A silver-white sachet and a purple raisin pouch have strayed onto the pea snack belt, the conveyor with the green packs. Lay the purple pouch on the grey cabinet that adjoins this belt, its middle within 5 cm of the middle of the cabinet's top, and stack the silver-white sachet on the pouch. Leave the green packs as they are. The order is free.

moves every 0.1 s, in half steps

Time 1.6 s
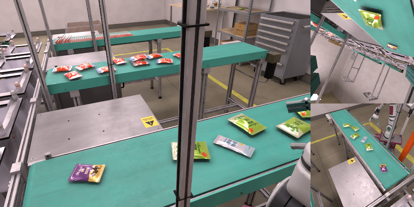C531 R593597375418539543472539412120e590508324

R500498500500500500490
R489500498500496498500
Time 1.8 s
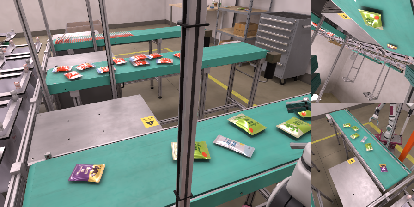C531 R593597375418539543473539412113e590508324

R473504497499488494500
R455506496498480490500
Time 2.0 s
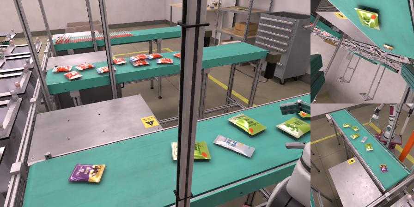C531 R589598375417541538479539411110e589508324

R440510495497472486500
R428512493499466482500
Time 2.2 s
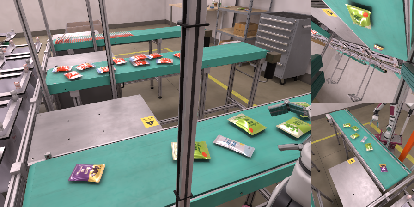C531 R582599374416547528492539408110e585507323

R418514495498460480500
R413514494500458480500
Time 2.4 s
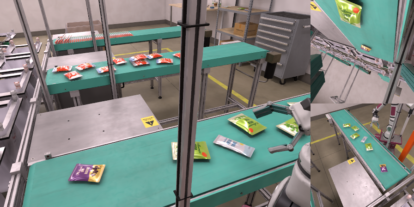C531 R572601374417553514509539408110e581506322

R415514494502456479500
R417512493504456479500
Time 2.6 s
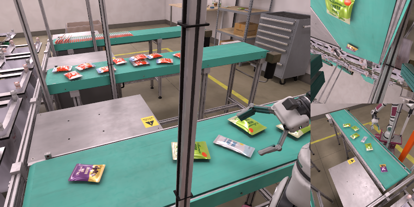C531 R563603373420560501528538412110e577506321

R420512495506456478500
R420510495508456480500
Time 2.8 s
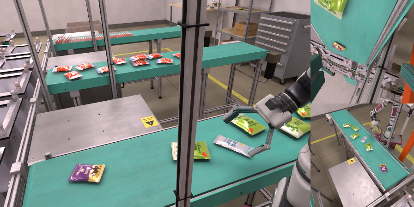C531 R554605373426566489545537419110e574506320

R422510494511458482500
R424510494513456481500
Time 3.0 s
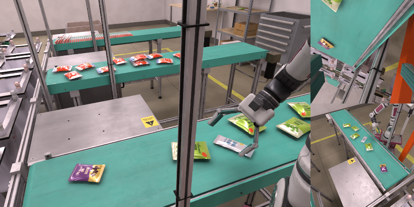C531 R546606372433572480560536429110e572506319

R426508496513456483500
R424508498515458485500
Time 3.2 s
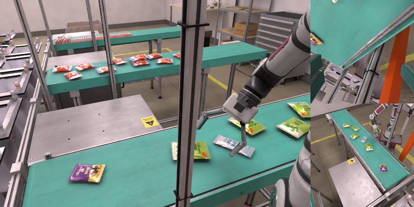C531 R538608372442577473574535443110e570506319

R426508496515458485500
R426506498518458486500
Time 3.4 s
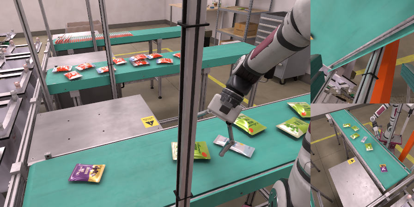C531 R531609371450581470582534454110e569506320

R426508498518456488500
R428508497519456490500
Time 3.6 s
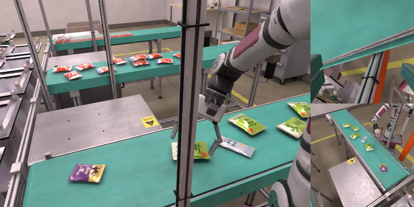C531 R521610371461586467592531475110e569506323

R429508501521458492500
R429508501521458494500
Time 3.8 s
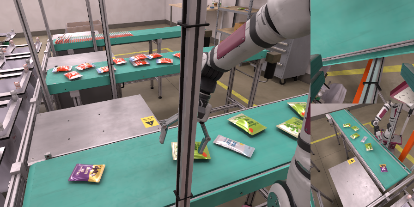C531 R515611371468589468595530488110e568506326

R427510502522458496500e494508544
R427510504522458498500
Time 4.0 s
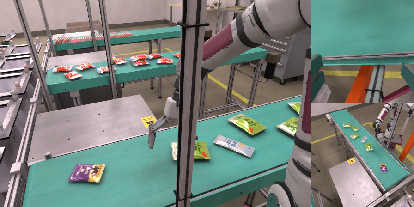C531 R505613372476593471595528511110e567507331

R430510505522458498500
R427510504522456500500
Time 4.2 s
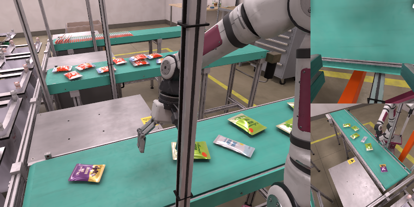C531 R497614372482595475592525529110e565509337

R426510506523456502500
R426512508523458504500
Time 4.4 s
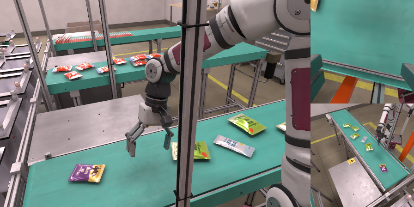C531 R489616373485597480586523546110e562510343

R424512508523458506500
R424512508522456508500
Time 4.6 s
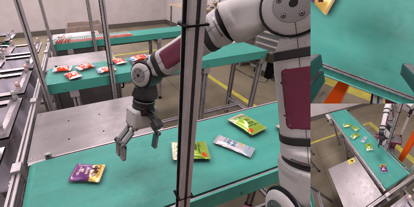C531 R481617374486598486577520561110e558513347

R424514508520456510500
R423516511521456512500e465526543
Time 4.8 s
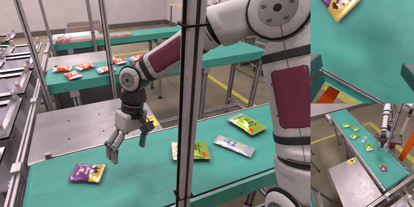C531 R472619375484598490565518574110e554515352

R423518512521456512500
R421524513519458515500
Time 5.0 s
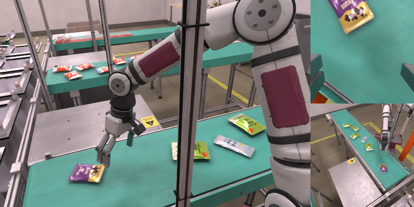C531 R463622377481598495550514585110e550518357

R421528513517458517500
R427530514515460515500
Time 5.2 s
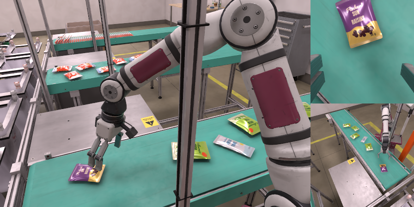C531 R454625378476597497535512593110e545522361

R437534512513464514500
R451534509511470514500
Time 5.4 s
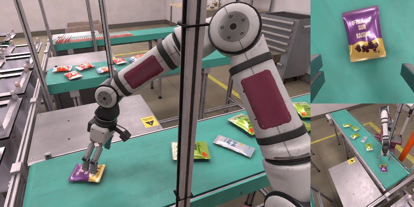C531 R447630379472596497522509597110e541526365

R461532509508474513500
R473528507506480511500
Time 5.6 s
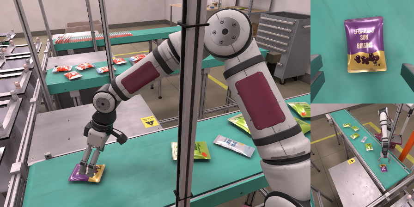C531 R443633380468595497513507599110e538530369

R483522505503486507500
R493512503503492506500
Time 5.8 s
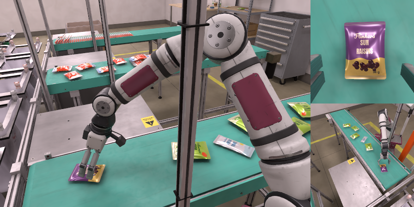C531 R442636380466594497508506599110e537532371

hold
hold
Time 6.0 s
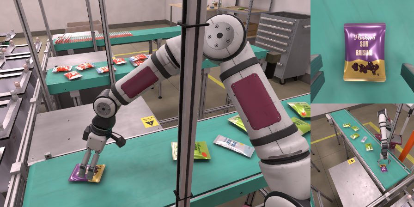C531 R441636380465594497507506600110e537533372

R502496500
hold
R502496498
R502492498
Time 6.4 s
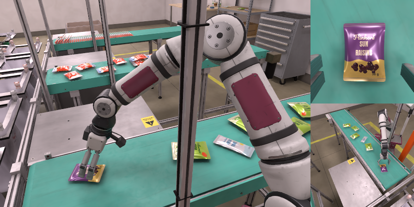C531 R441636380465594497507506600110e537532371

hold
hold
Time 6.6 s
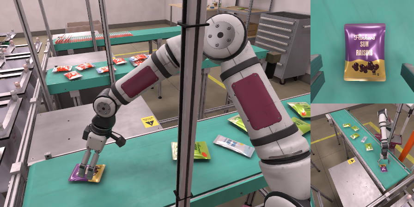C531 R441636380465594497507506600110e537532371

hold
R496504501
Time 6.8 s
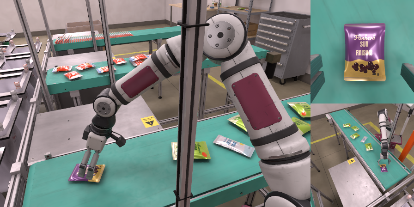C531 R441636380465594497507506600110e537532371

R486514503
R476526502500498500500
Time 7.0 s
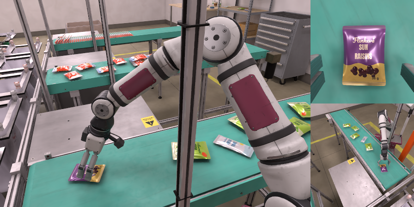C531 R439638381465594497507506600110e535534372

R474530501
R478528502
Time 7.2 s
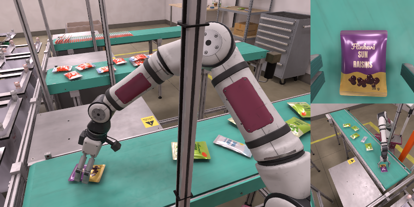C531 R436642381466594496506506600110e532537373

R482524501
R488516500
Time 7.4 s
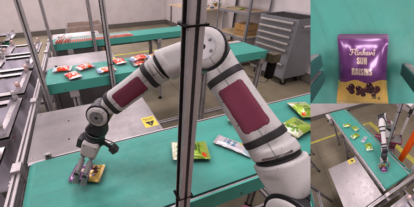C531 R434645381466594496506506600110e529539374

R494508499
R498502498500500500500
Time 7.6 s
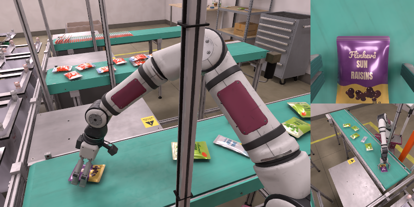C531 R433646381466594496506506600110e528540374

hold
hold
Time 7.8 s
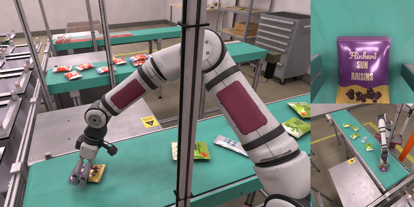C531 R433646381466594496506506600110e527540374

R502496500500500500460
R502496500500500500460
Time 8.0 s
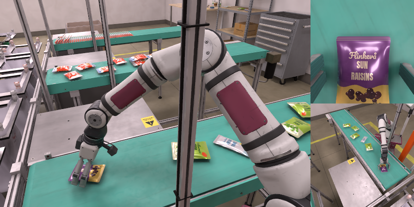C531 R433646381466594496506506600098e527540374

R502496500500500500460
R502496500500500500460
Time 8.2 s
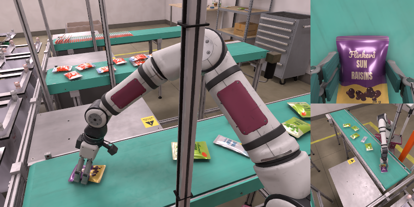C531 R433645381466594497507506600064e528540374

hold
hold
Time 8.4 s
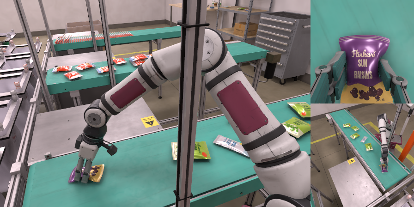C531 R433645380466594496506507600049e528540374

R501502506500500502496
hold
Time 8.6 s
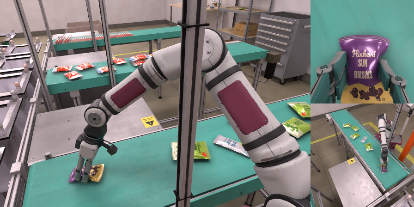C531 R433645381466594495506507600047e528540375

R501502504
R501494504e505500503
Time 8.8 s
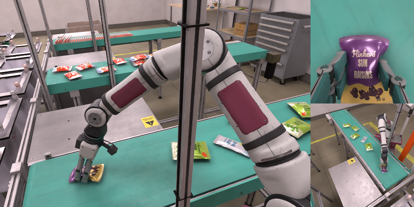C531 R433645381466594495506507600047e528540375

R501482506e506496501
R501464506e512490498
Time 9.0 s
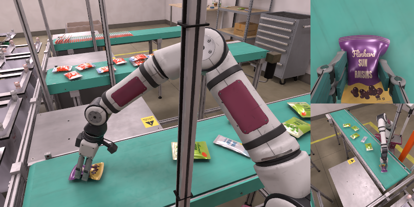C531 R433643381466594496506507600046e529540375

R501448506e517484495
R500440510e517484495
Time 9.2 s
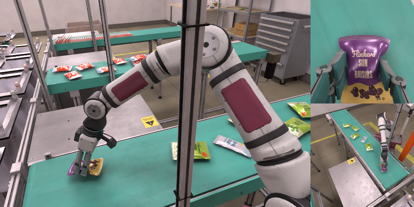C531 R433637382465594496506507600048e531538375

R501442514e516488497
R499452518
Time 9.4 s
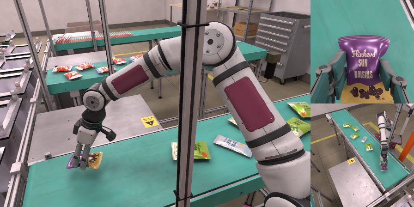C531 R433632384465594496506507600049e532537374

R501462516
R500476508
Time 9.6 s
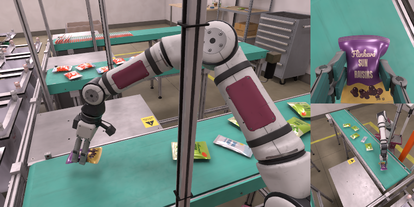C531 R433629386466594496506507600049e533536374

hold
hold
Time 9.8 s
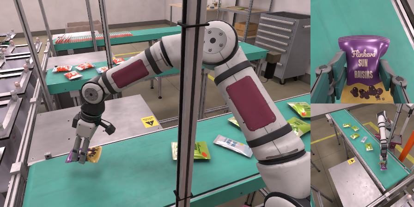C531 R433628386466594496506507600049e534536374

hold
R500502520500502500493
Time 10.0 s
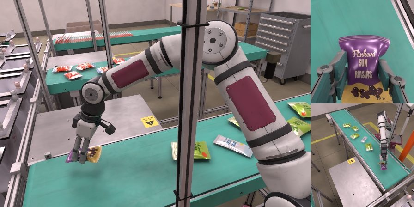C531 R433628386466594496506507600046e534536374

R498508543500504502500
R494510564501510504500
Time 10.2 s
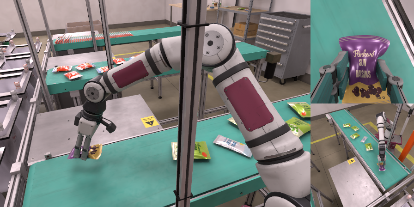C531 R432630392465594497508507599042e533538376

R490508579501518508500
R488508600502526510500
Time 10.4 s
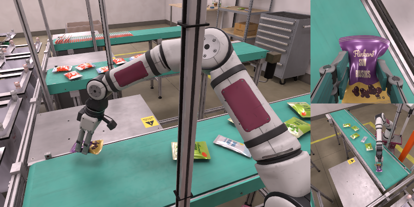C531 R431631402462592500516507598042e533541378

R487504614502530510500
R486498621504532511500
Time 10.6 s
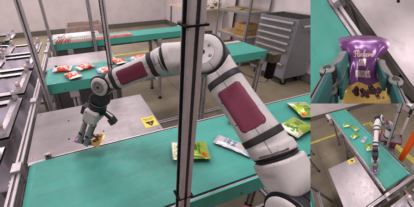C531 R429632412460591504524507597042e531545381

R486494621506534511500e484538523
R486492621506534511500
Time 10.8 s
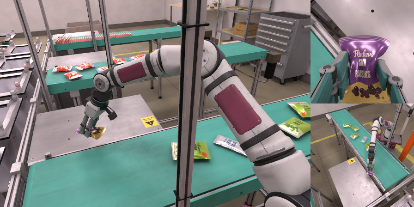C531 R428632425457590510536507593042e530549384

R485494623507534513500
R485496623508534513500
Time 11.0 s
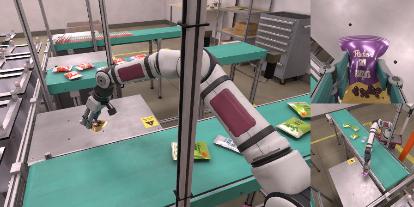C531 R425632442455587519549507587042e527554386

R486500621508534511500
R487520612508532511500
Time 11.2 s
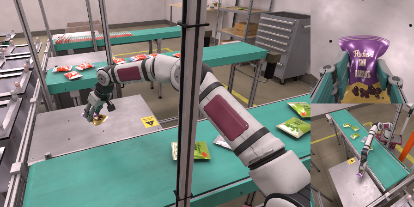C531 R424633455454585527560507580041e523561388

R488542600508530509500
R490556579509526506500
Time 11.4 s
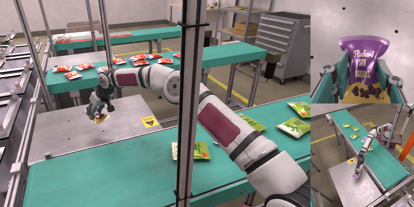C531 R423638465455583533567507574041e518571390

R492560556509522506500
R495556538
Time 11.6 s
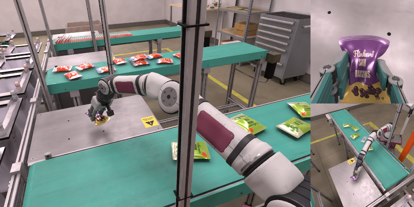C531 R422645470456581538572506569041e514579390

R497548525503506504500
R499536514
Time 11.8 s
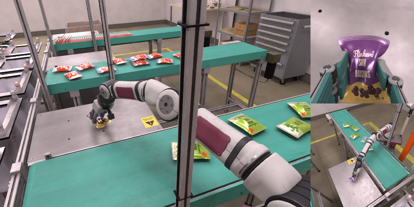C531 R421651473456581539573507568041e513586390

R499522506
R501512504502500500500
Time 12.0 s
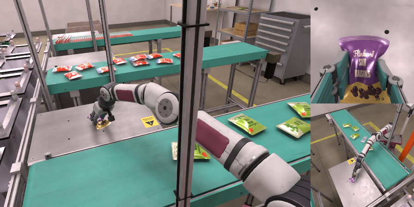C531 R421653474456581539573507568042e512589391

R500504500502500500540
R500500498500500500540
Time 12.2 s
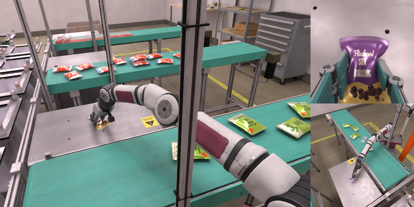C531 R421654474456581540573506568048e512590391

R502496498500500500540
R502496498500500500537
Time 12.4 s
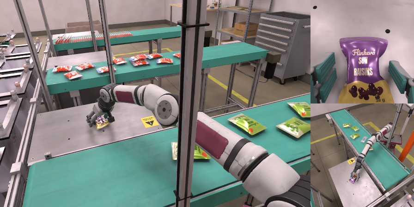C531 R421654474456581539573506568087e511590390

R502494500
hold
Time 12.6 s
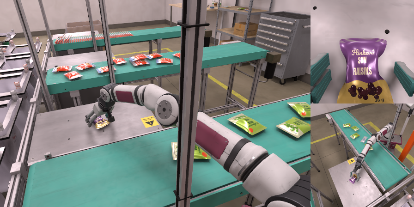C531 R421654474456581539573506568094e512590390

hold
hold
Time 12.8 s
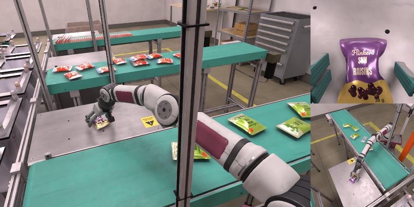C531 R421654474456581539573506568094e511590390

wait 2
R502494498
hold
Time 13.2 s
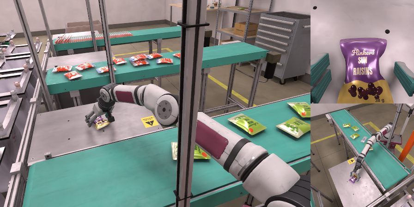C531 R421654474456581539573506568094e511590390

hold
hold
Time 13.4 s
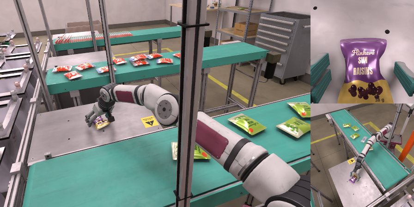C531 R421654474456581539573506568094e512590390

R505486493
R510474490
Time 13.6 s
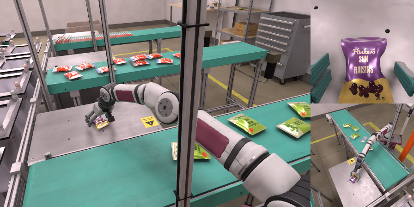C531 R422652473456581539573506568094e512588391

R520458486
R528452478
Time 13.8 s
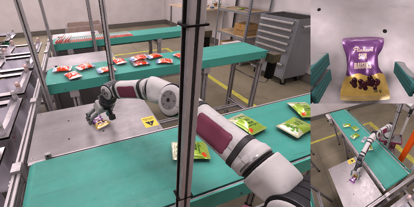C531 R424648472456581540573506568094e515582391

R545444469
R562444462498498498500e562394496
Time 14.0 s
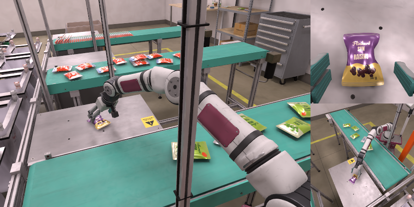C531 R429643468456581540573506568094e519571390

R579446457495496497500
R591454454495496497500
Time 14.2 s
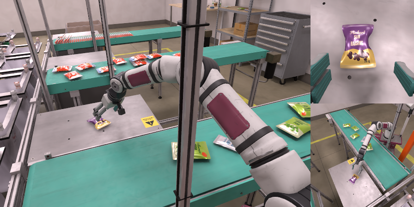C531 R439638463456582538572506569094e527559389

R601462452495496497500
R605472452493496495500
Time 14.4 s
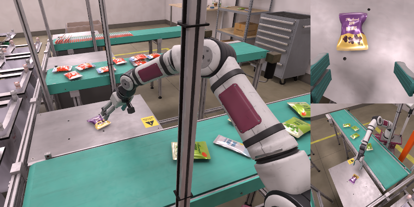C531 R450634458457582537571507570094e536548387

R609480453493496495500
R613486454495494495500
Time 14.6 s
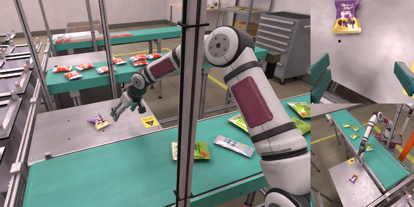C531 R462633453458584534570507571094e545541384

R612492455495494495500e588454483
R612494457493496495500
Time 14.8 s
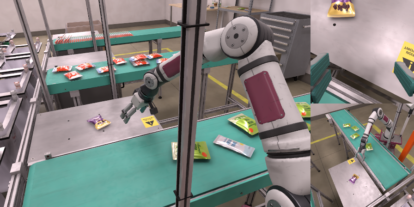C531 R474632448458585532569506572094e554535381

R614494456493496495500
R612492455495494495500
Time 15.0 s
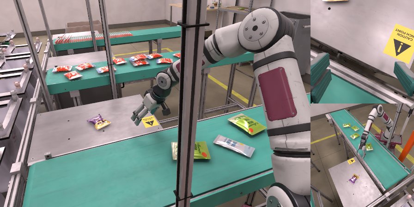C531 R483632445459586531569507572094e563531378

R613492454495494495500
R612494457493496495500
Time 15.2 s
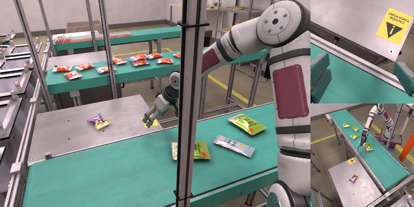C531 R495632440460587529567506574094e572527374

R614494456493496495500
R612494457493494495500
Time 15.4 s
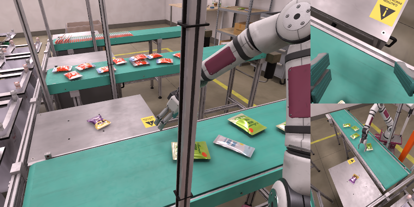C531 R510631434462589526566507574094e581524370

R614492456495494497500
R614492458495494497500e589492453
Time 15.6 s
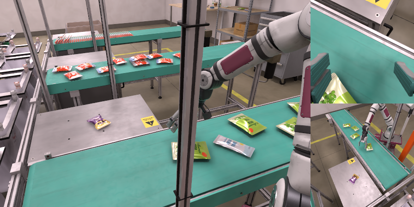C531 R523631429462589524565507576094e590522365

R612492458495494495500e584496452
R614494456495496495500
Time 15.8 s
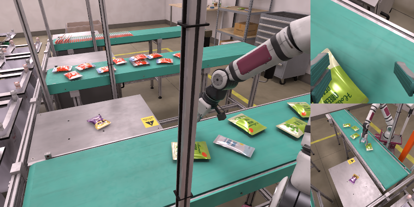C531 R535631425464591522564507577094e599521359

R614494456495496497500
R614494456495496497500
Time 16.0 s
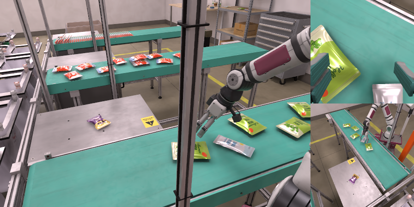C531 R547631420465591520563507577094e607521352

R616496458495496495500
R612500458495494495500
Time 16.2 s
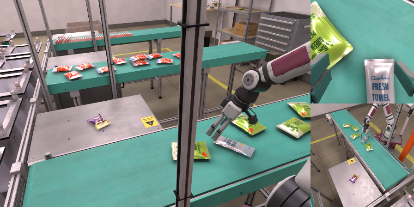C531 R556631416466592519562507578094e613521345

R603502462
R591504465498496498500e552514450
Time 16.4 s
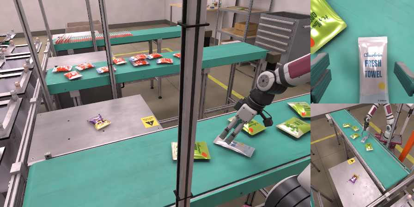C531 R570632411467593517561508579094e619522338

R574506472497498496500e540514462
R561508478497498496500e527512472
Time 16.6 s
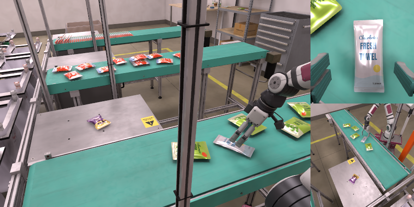C531 R577633408468593515560508579094e624523334

R542510484
R530508488
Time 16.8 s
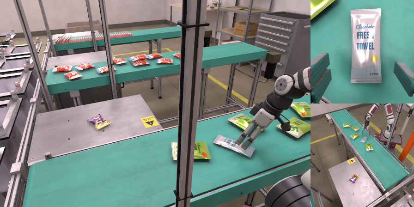C531 R581634406468593515560508580094e626524331

R515504493
hold
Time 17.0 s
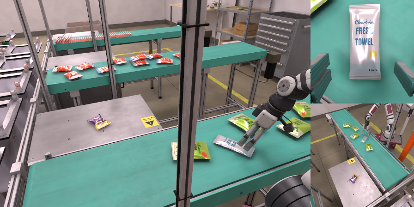C531 R582635406468593515560508580094e627525331

hold
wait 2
R502498500
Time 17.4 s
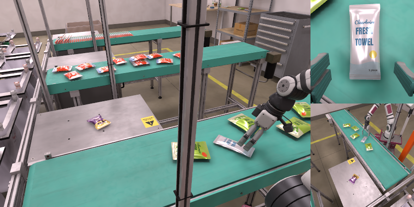C531 R582635406468594515560508580094e627525331

hold
R500498500
hold
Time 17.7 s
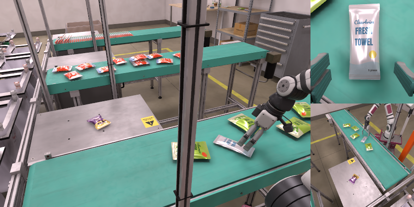C531 R582635406468594515560508580094e627525331

hold
hold
R491506506
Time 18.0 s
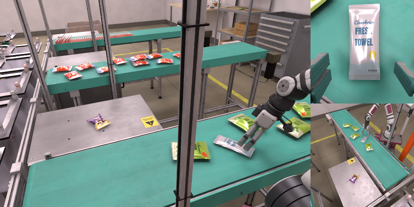C531 R582635406468594515560508580094e627525331

R480516512500498500500
R469526520
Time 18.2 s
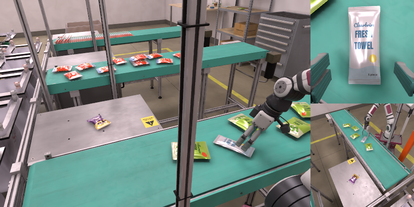C531 R580637408468594514559508580094e627525334

R464532525
R466532523
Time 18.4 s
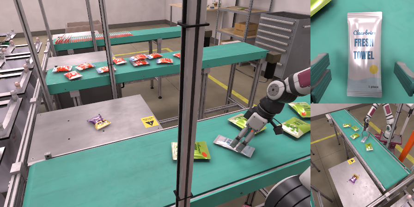C531 R576641410468594514559508580094e625527341

R473526517
R482518512500500500500
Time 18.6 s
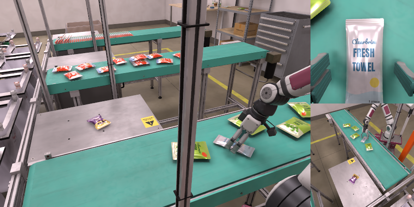C531 R573644413468594514559508580094e624528346

R489512506
R496504503
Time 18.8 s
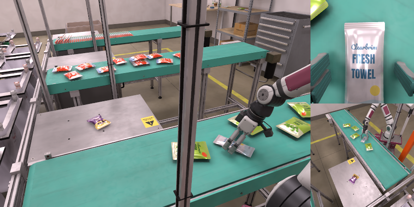C531 R572646413467594514559509580094e624529349

hold
hold
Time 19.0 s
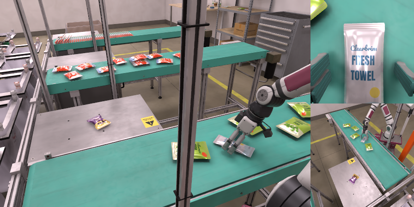C531 R572646414468594514559509580094e624529349

R500496498500500500460
R500498498500500500460
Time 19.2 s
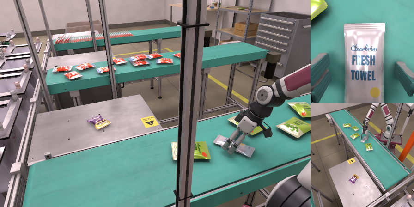C531 R572646414468594514559509580090e623529349

R500498498500500500460
R502498498500498500460
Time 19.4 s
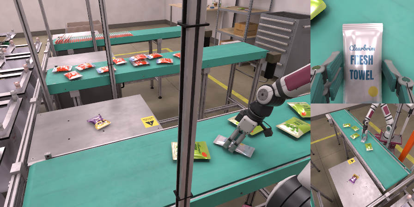C531 R572645414468594515559508580049e623528349

R497502494498498500473
hold
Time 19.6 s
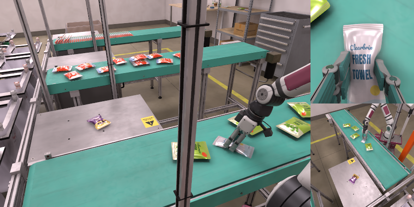C531 R571645413468594513559509581036e623528349

R500502502
R500494502
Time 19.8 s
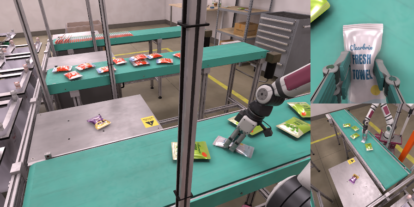C531 R571645413468594513559509580035e623528349

R500482502
R496464503
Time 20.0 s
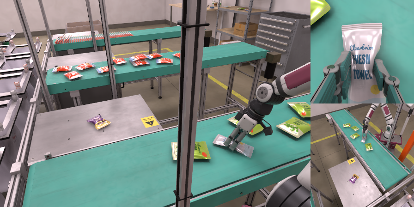C531 R571643414468594513559509580034e623528348

R492450501
R489442504
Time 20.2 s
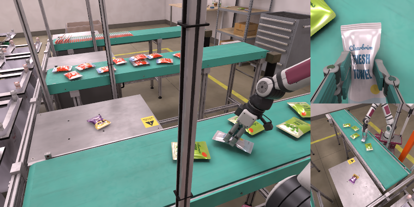C531 R570637414468594513559509580034e622526345

R485442505
R485452505
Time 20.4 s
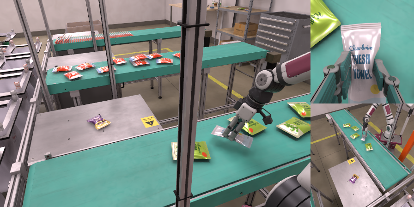C531 R569632415468594514559508580034e620524342

R485464505
R491480504
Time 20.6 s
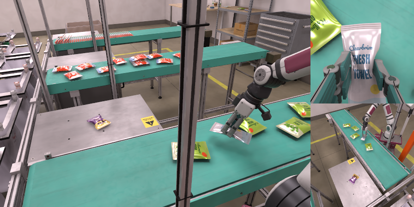C531 R567629415468594514559508580034e618522341

hold
R500496498
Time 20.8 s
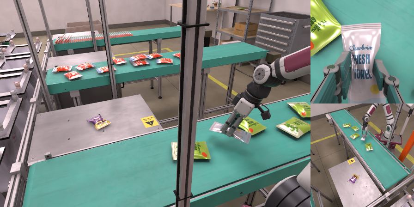C531 R567628415468594513559508580034e618522341

hold
hold
hold
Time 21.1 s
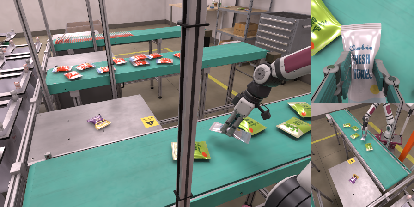C531 R567628415468594513559509580034e618522341

hold
hold
hold
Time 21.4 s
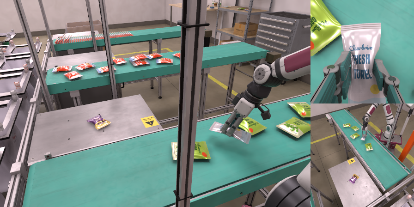C531 R567628415468594513559509580034e618522341

hold
hold
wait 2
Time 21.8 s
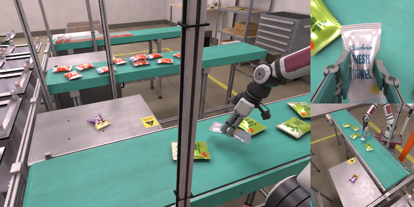C531 R567628415468594513559509580034e618522341

hold
hold
hold
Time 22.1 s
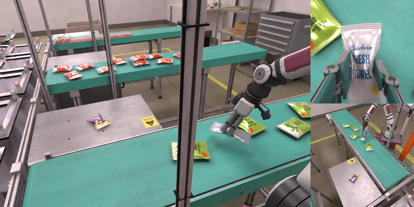C531 R567628415468594513559509580034e618522341

hold
hold
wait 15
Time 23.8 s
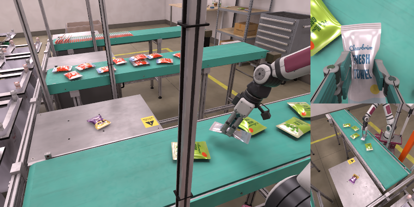C531 R567628415468594513559509580034e618522341

hold
hold
hold
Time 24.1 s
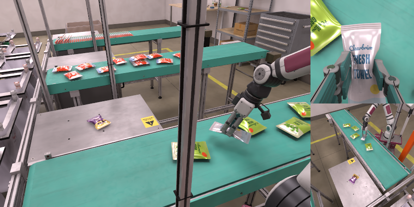C531 R567628415468594513559509580034e618522341

hold
hold
hold
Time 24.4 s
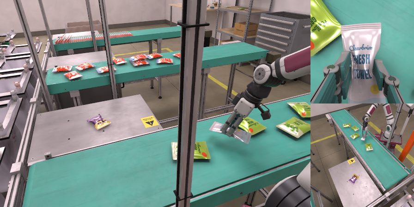C531 R567628415468594513559509580034e618522341

hold
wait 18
R483492505
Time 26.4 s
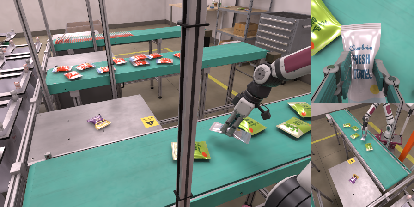C531 R567628415468594513559509580034e618522341

R460488516e486500521
R435486524502502502500e476498533
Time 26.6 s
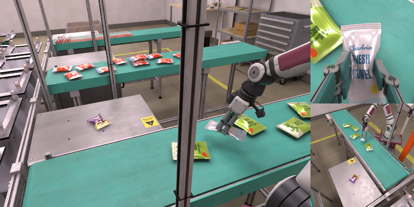C531 R561627418468594514559509580034e617522343

R420486531503504504500
R403488537503504506500
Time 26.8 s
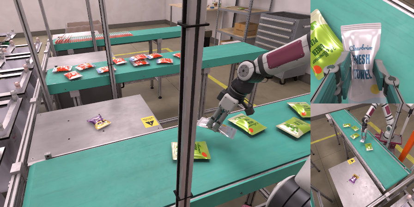C531 R552626422467593515560509580034e613522348

R388490542505504505500
R382492545505504505500
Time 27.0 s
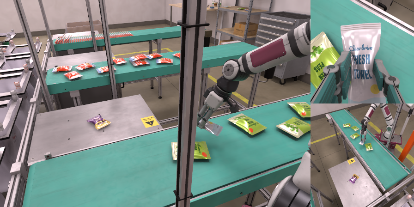C531 R539625426465592517561508579034e606522355

R382494545505506505500
R382496545505506507500
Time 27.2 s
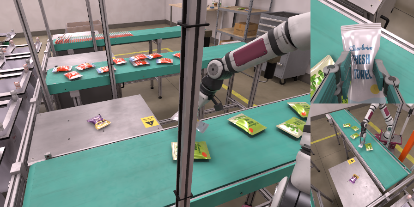C531 R526625431464591519563509578034e599523361

R382498545505506507500
R385500546505506505500e429522556
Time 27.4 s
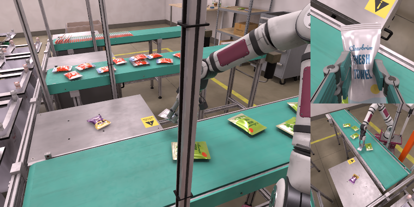C531 R513626436462590521564509576034e591524368

R384498544507506505500
R385498546507506507500
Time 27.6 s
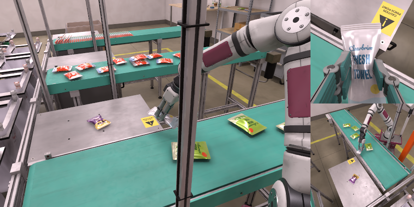C531 R501626441461589524565509575034e582527374

R385498546507506507500
R385498546507506507500
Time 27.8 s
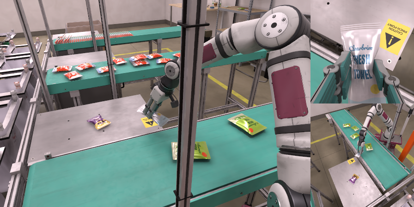C531 R488626447460588526567509574034e573530378

R384498544507506507500
R387498546507506507500
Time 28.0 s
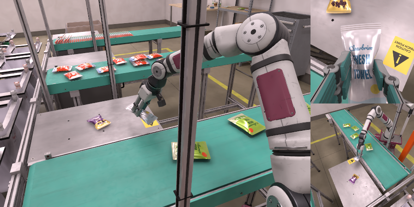C531 R475626452458586529568509573034e564534382

R385498546507506505500e415550532
R387500546507506505500
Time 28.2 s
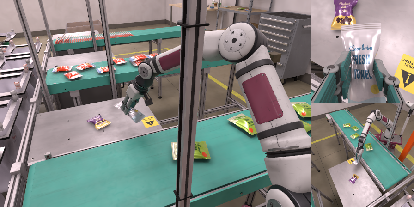C531 R462626457457585531569509572034e554540386

R387504548507506507500
R387512548507506507500
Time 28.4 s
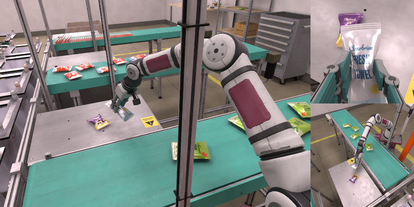C531 R450628462456583533570509571034e545547389

R391522547507506505500
R400536541507506505500
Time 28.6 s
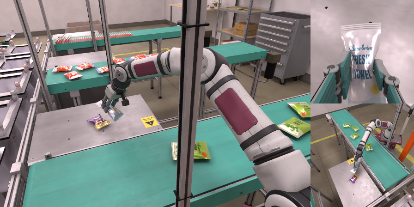C531 R438631467456582536572509569034e534556391

R413544537
R434548529505504503500
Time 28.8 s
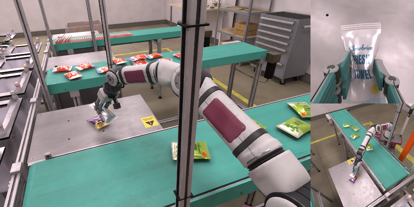C531 R428636470455582537572509569034e524568392

R453548521
R470542516
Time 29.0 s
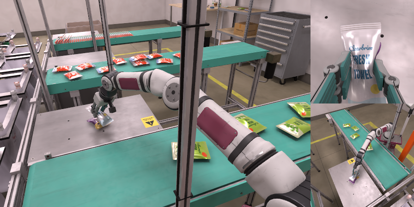C531 R424642472455581538573508568034e518577392

R480538512
R487530508
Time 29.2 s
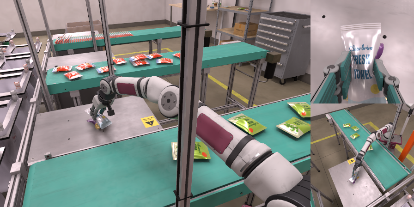C531 R422646473455581538573508568034e514584391

R493520503
R498508502
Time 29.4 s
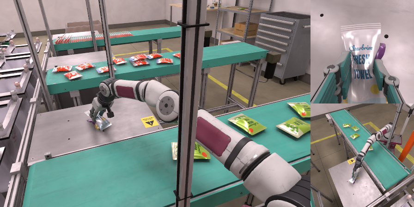C531 R421648473455581538573508568034e513588391

R500502500500500502536
hold
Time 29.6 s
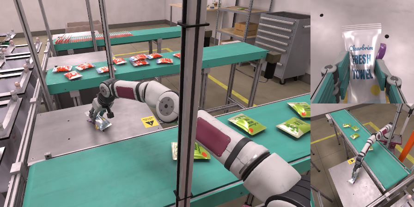C531 R421648474455581538573509568039e513588391

hold
hold
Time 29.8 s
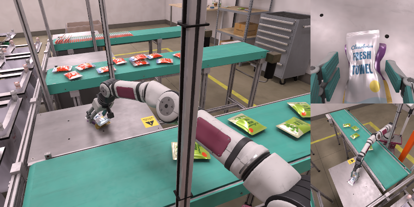C531 R421649474455581538573509568070e513588391

hold
hold
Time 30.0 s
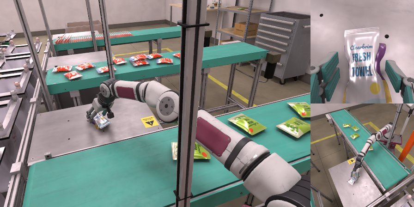C531 R421649474455581538573509568070e513588391

hold
R502496498
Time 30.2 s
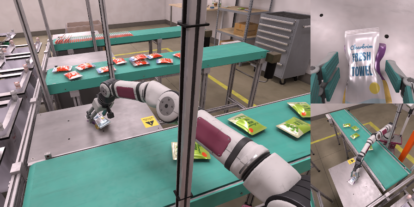C531 R421649474455581538573509568070e513588391

hold
hold
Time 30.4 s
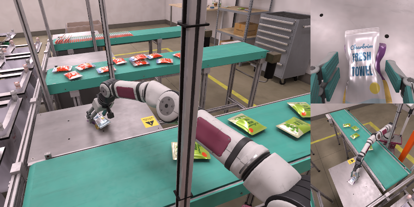C531 R421649474455581538573509568070e513588391

hold
hold
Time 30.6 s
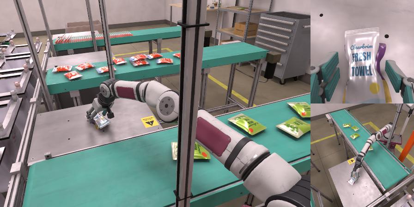C531 R421649474455581538573509568070e513588391

hold
R507476493500500500540
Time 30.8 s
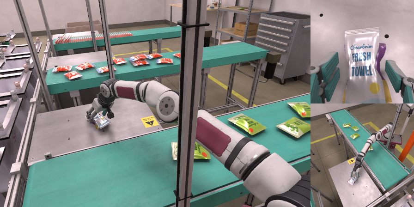C531 R421649473455581538573509568070e513588391

R512456488500500500540
R519432480502500500540
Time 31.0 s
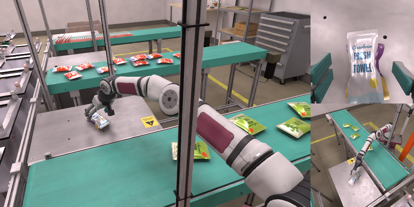C531 R423643472455580538573509568101e515582391

R523424473500500500531
R532410463e547402491
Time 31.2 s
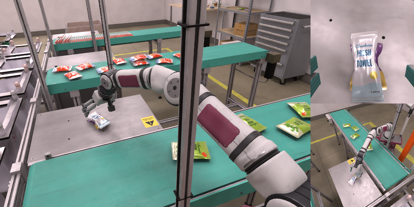C531 R425634469455580539573509568120e519573390

R539412460e551404488
R537420458
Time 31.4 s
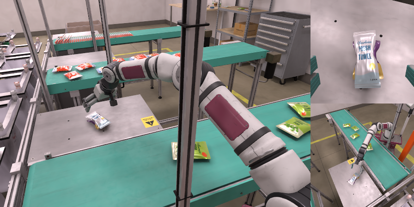C531 R429625465455580539573508568120e525561389

R532434463
R527450470
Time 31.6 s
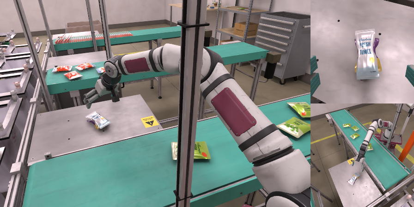C531 R433619461455580539573509568120e529553386

R520462478
R512478488
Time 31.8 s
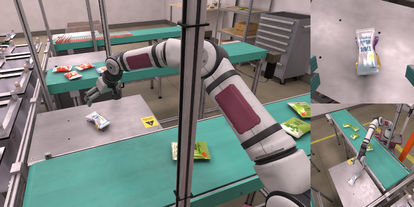C531 R435616459455580539573509568120e531549385

hold
R502496498
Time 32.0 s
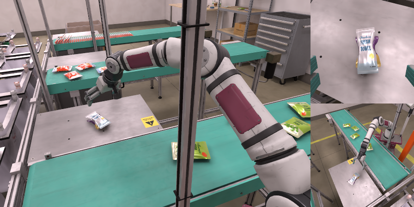C531 R435616459455580538573509568120e532548384

hold
hold
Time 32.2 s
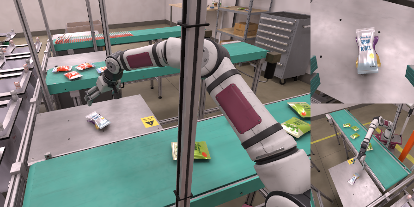C531 R435616459455581538573509568120e532548384

hold
hold
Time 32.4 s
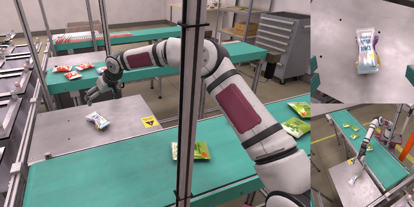C531 R435616459455581538573509568120e532548384

hold
hold
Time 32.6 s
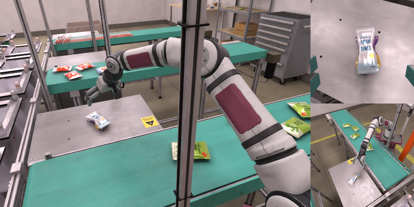C531 R435616459455581538573509568120e532548384

hold
hold
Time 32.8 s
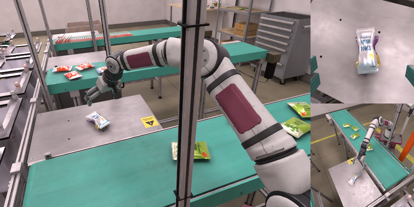C531 R435616459455581538573509568120e532548384

hold
hold
R502496498
done
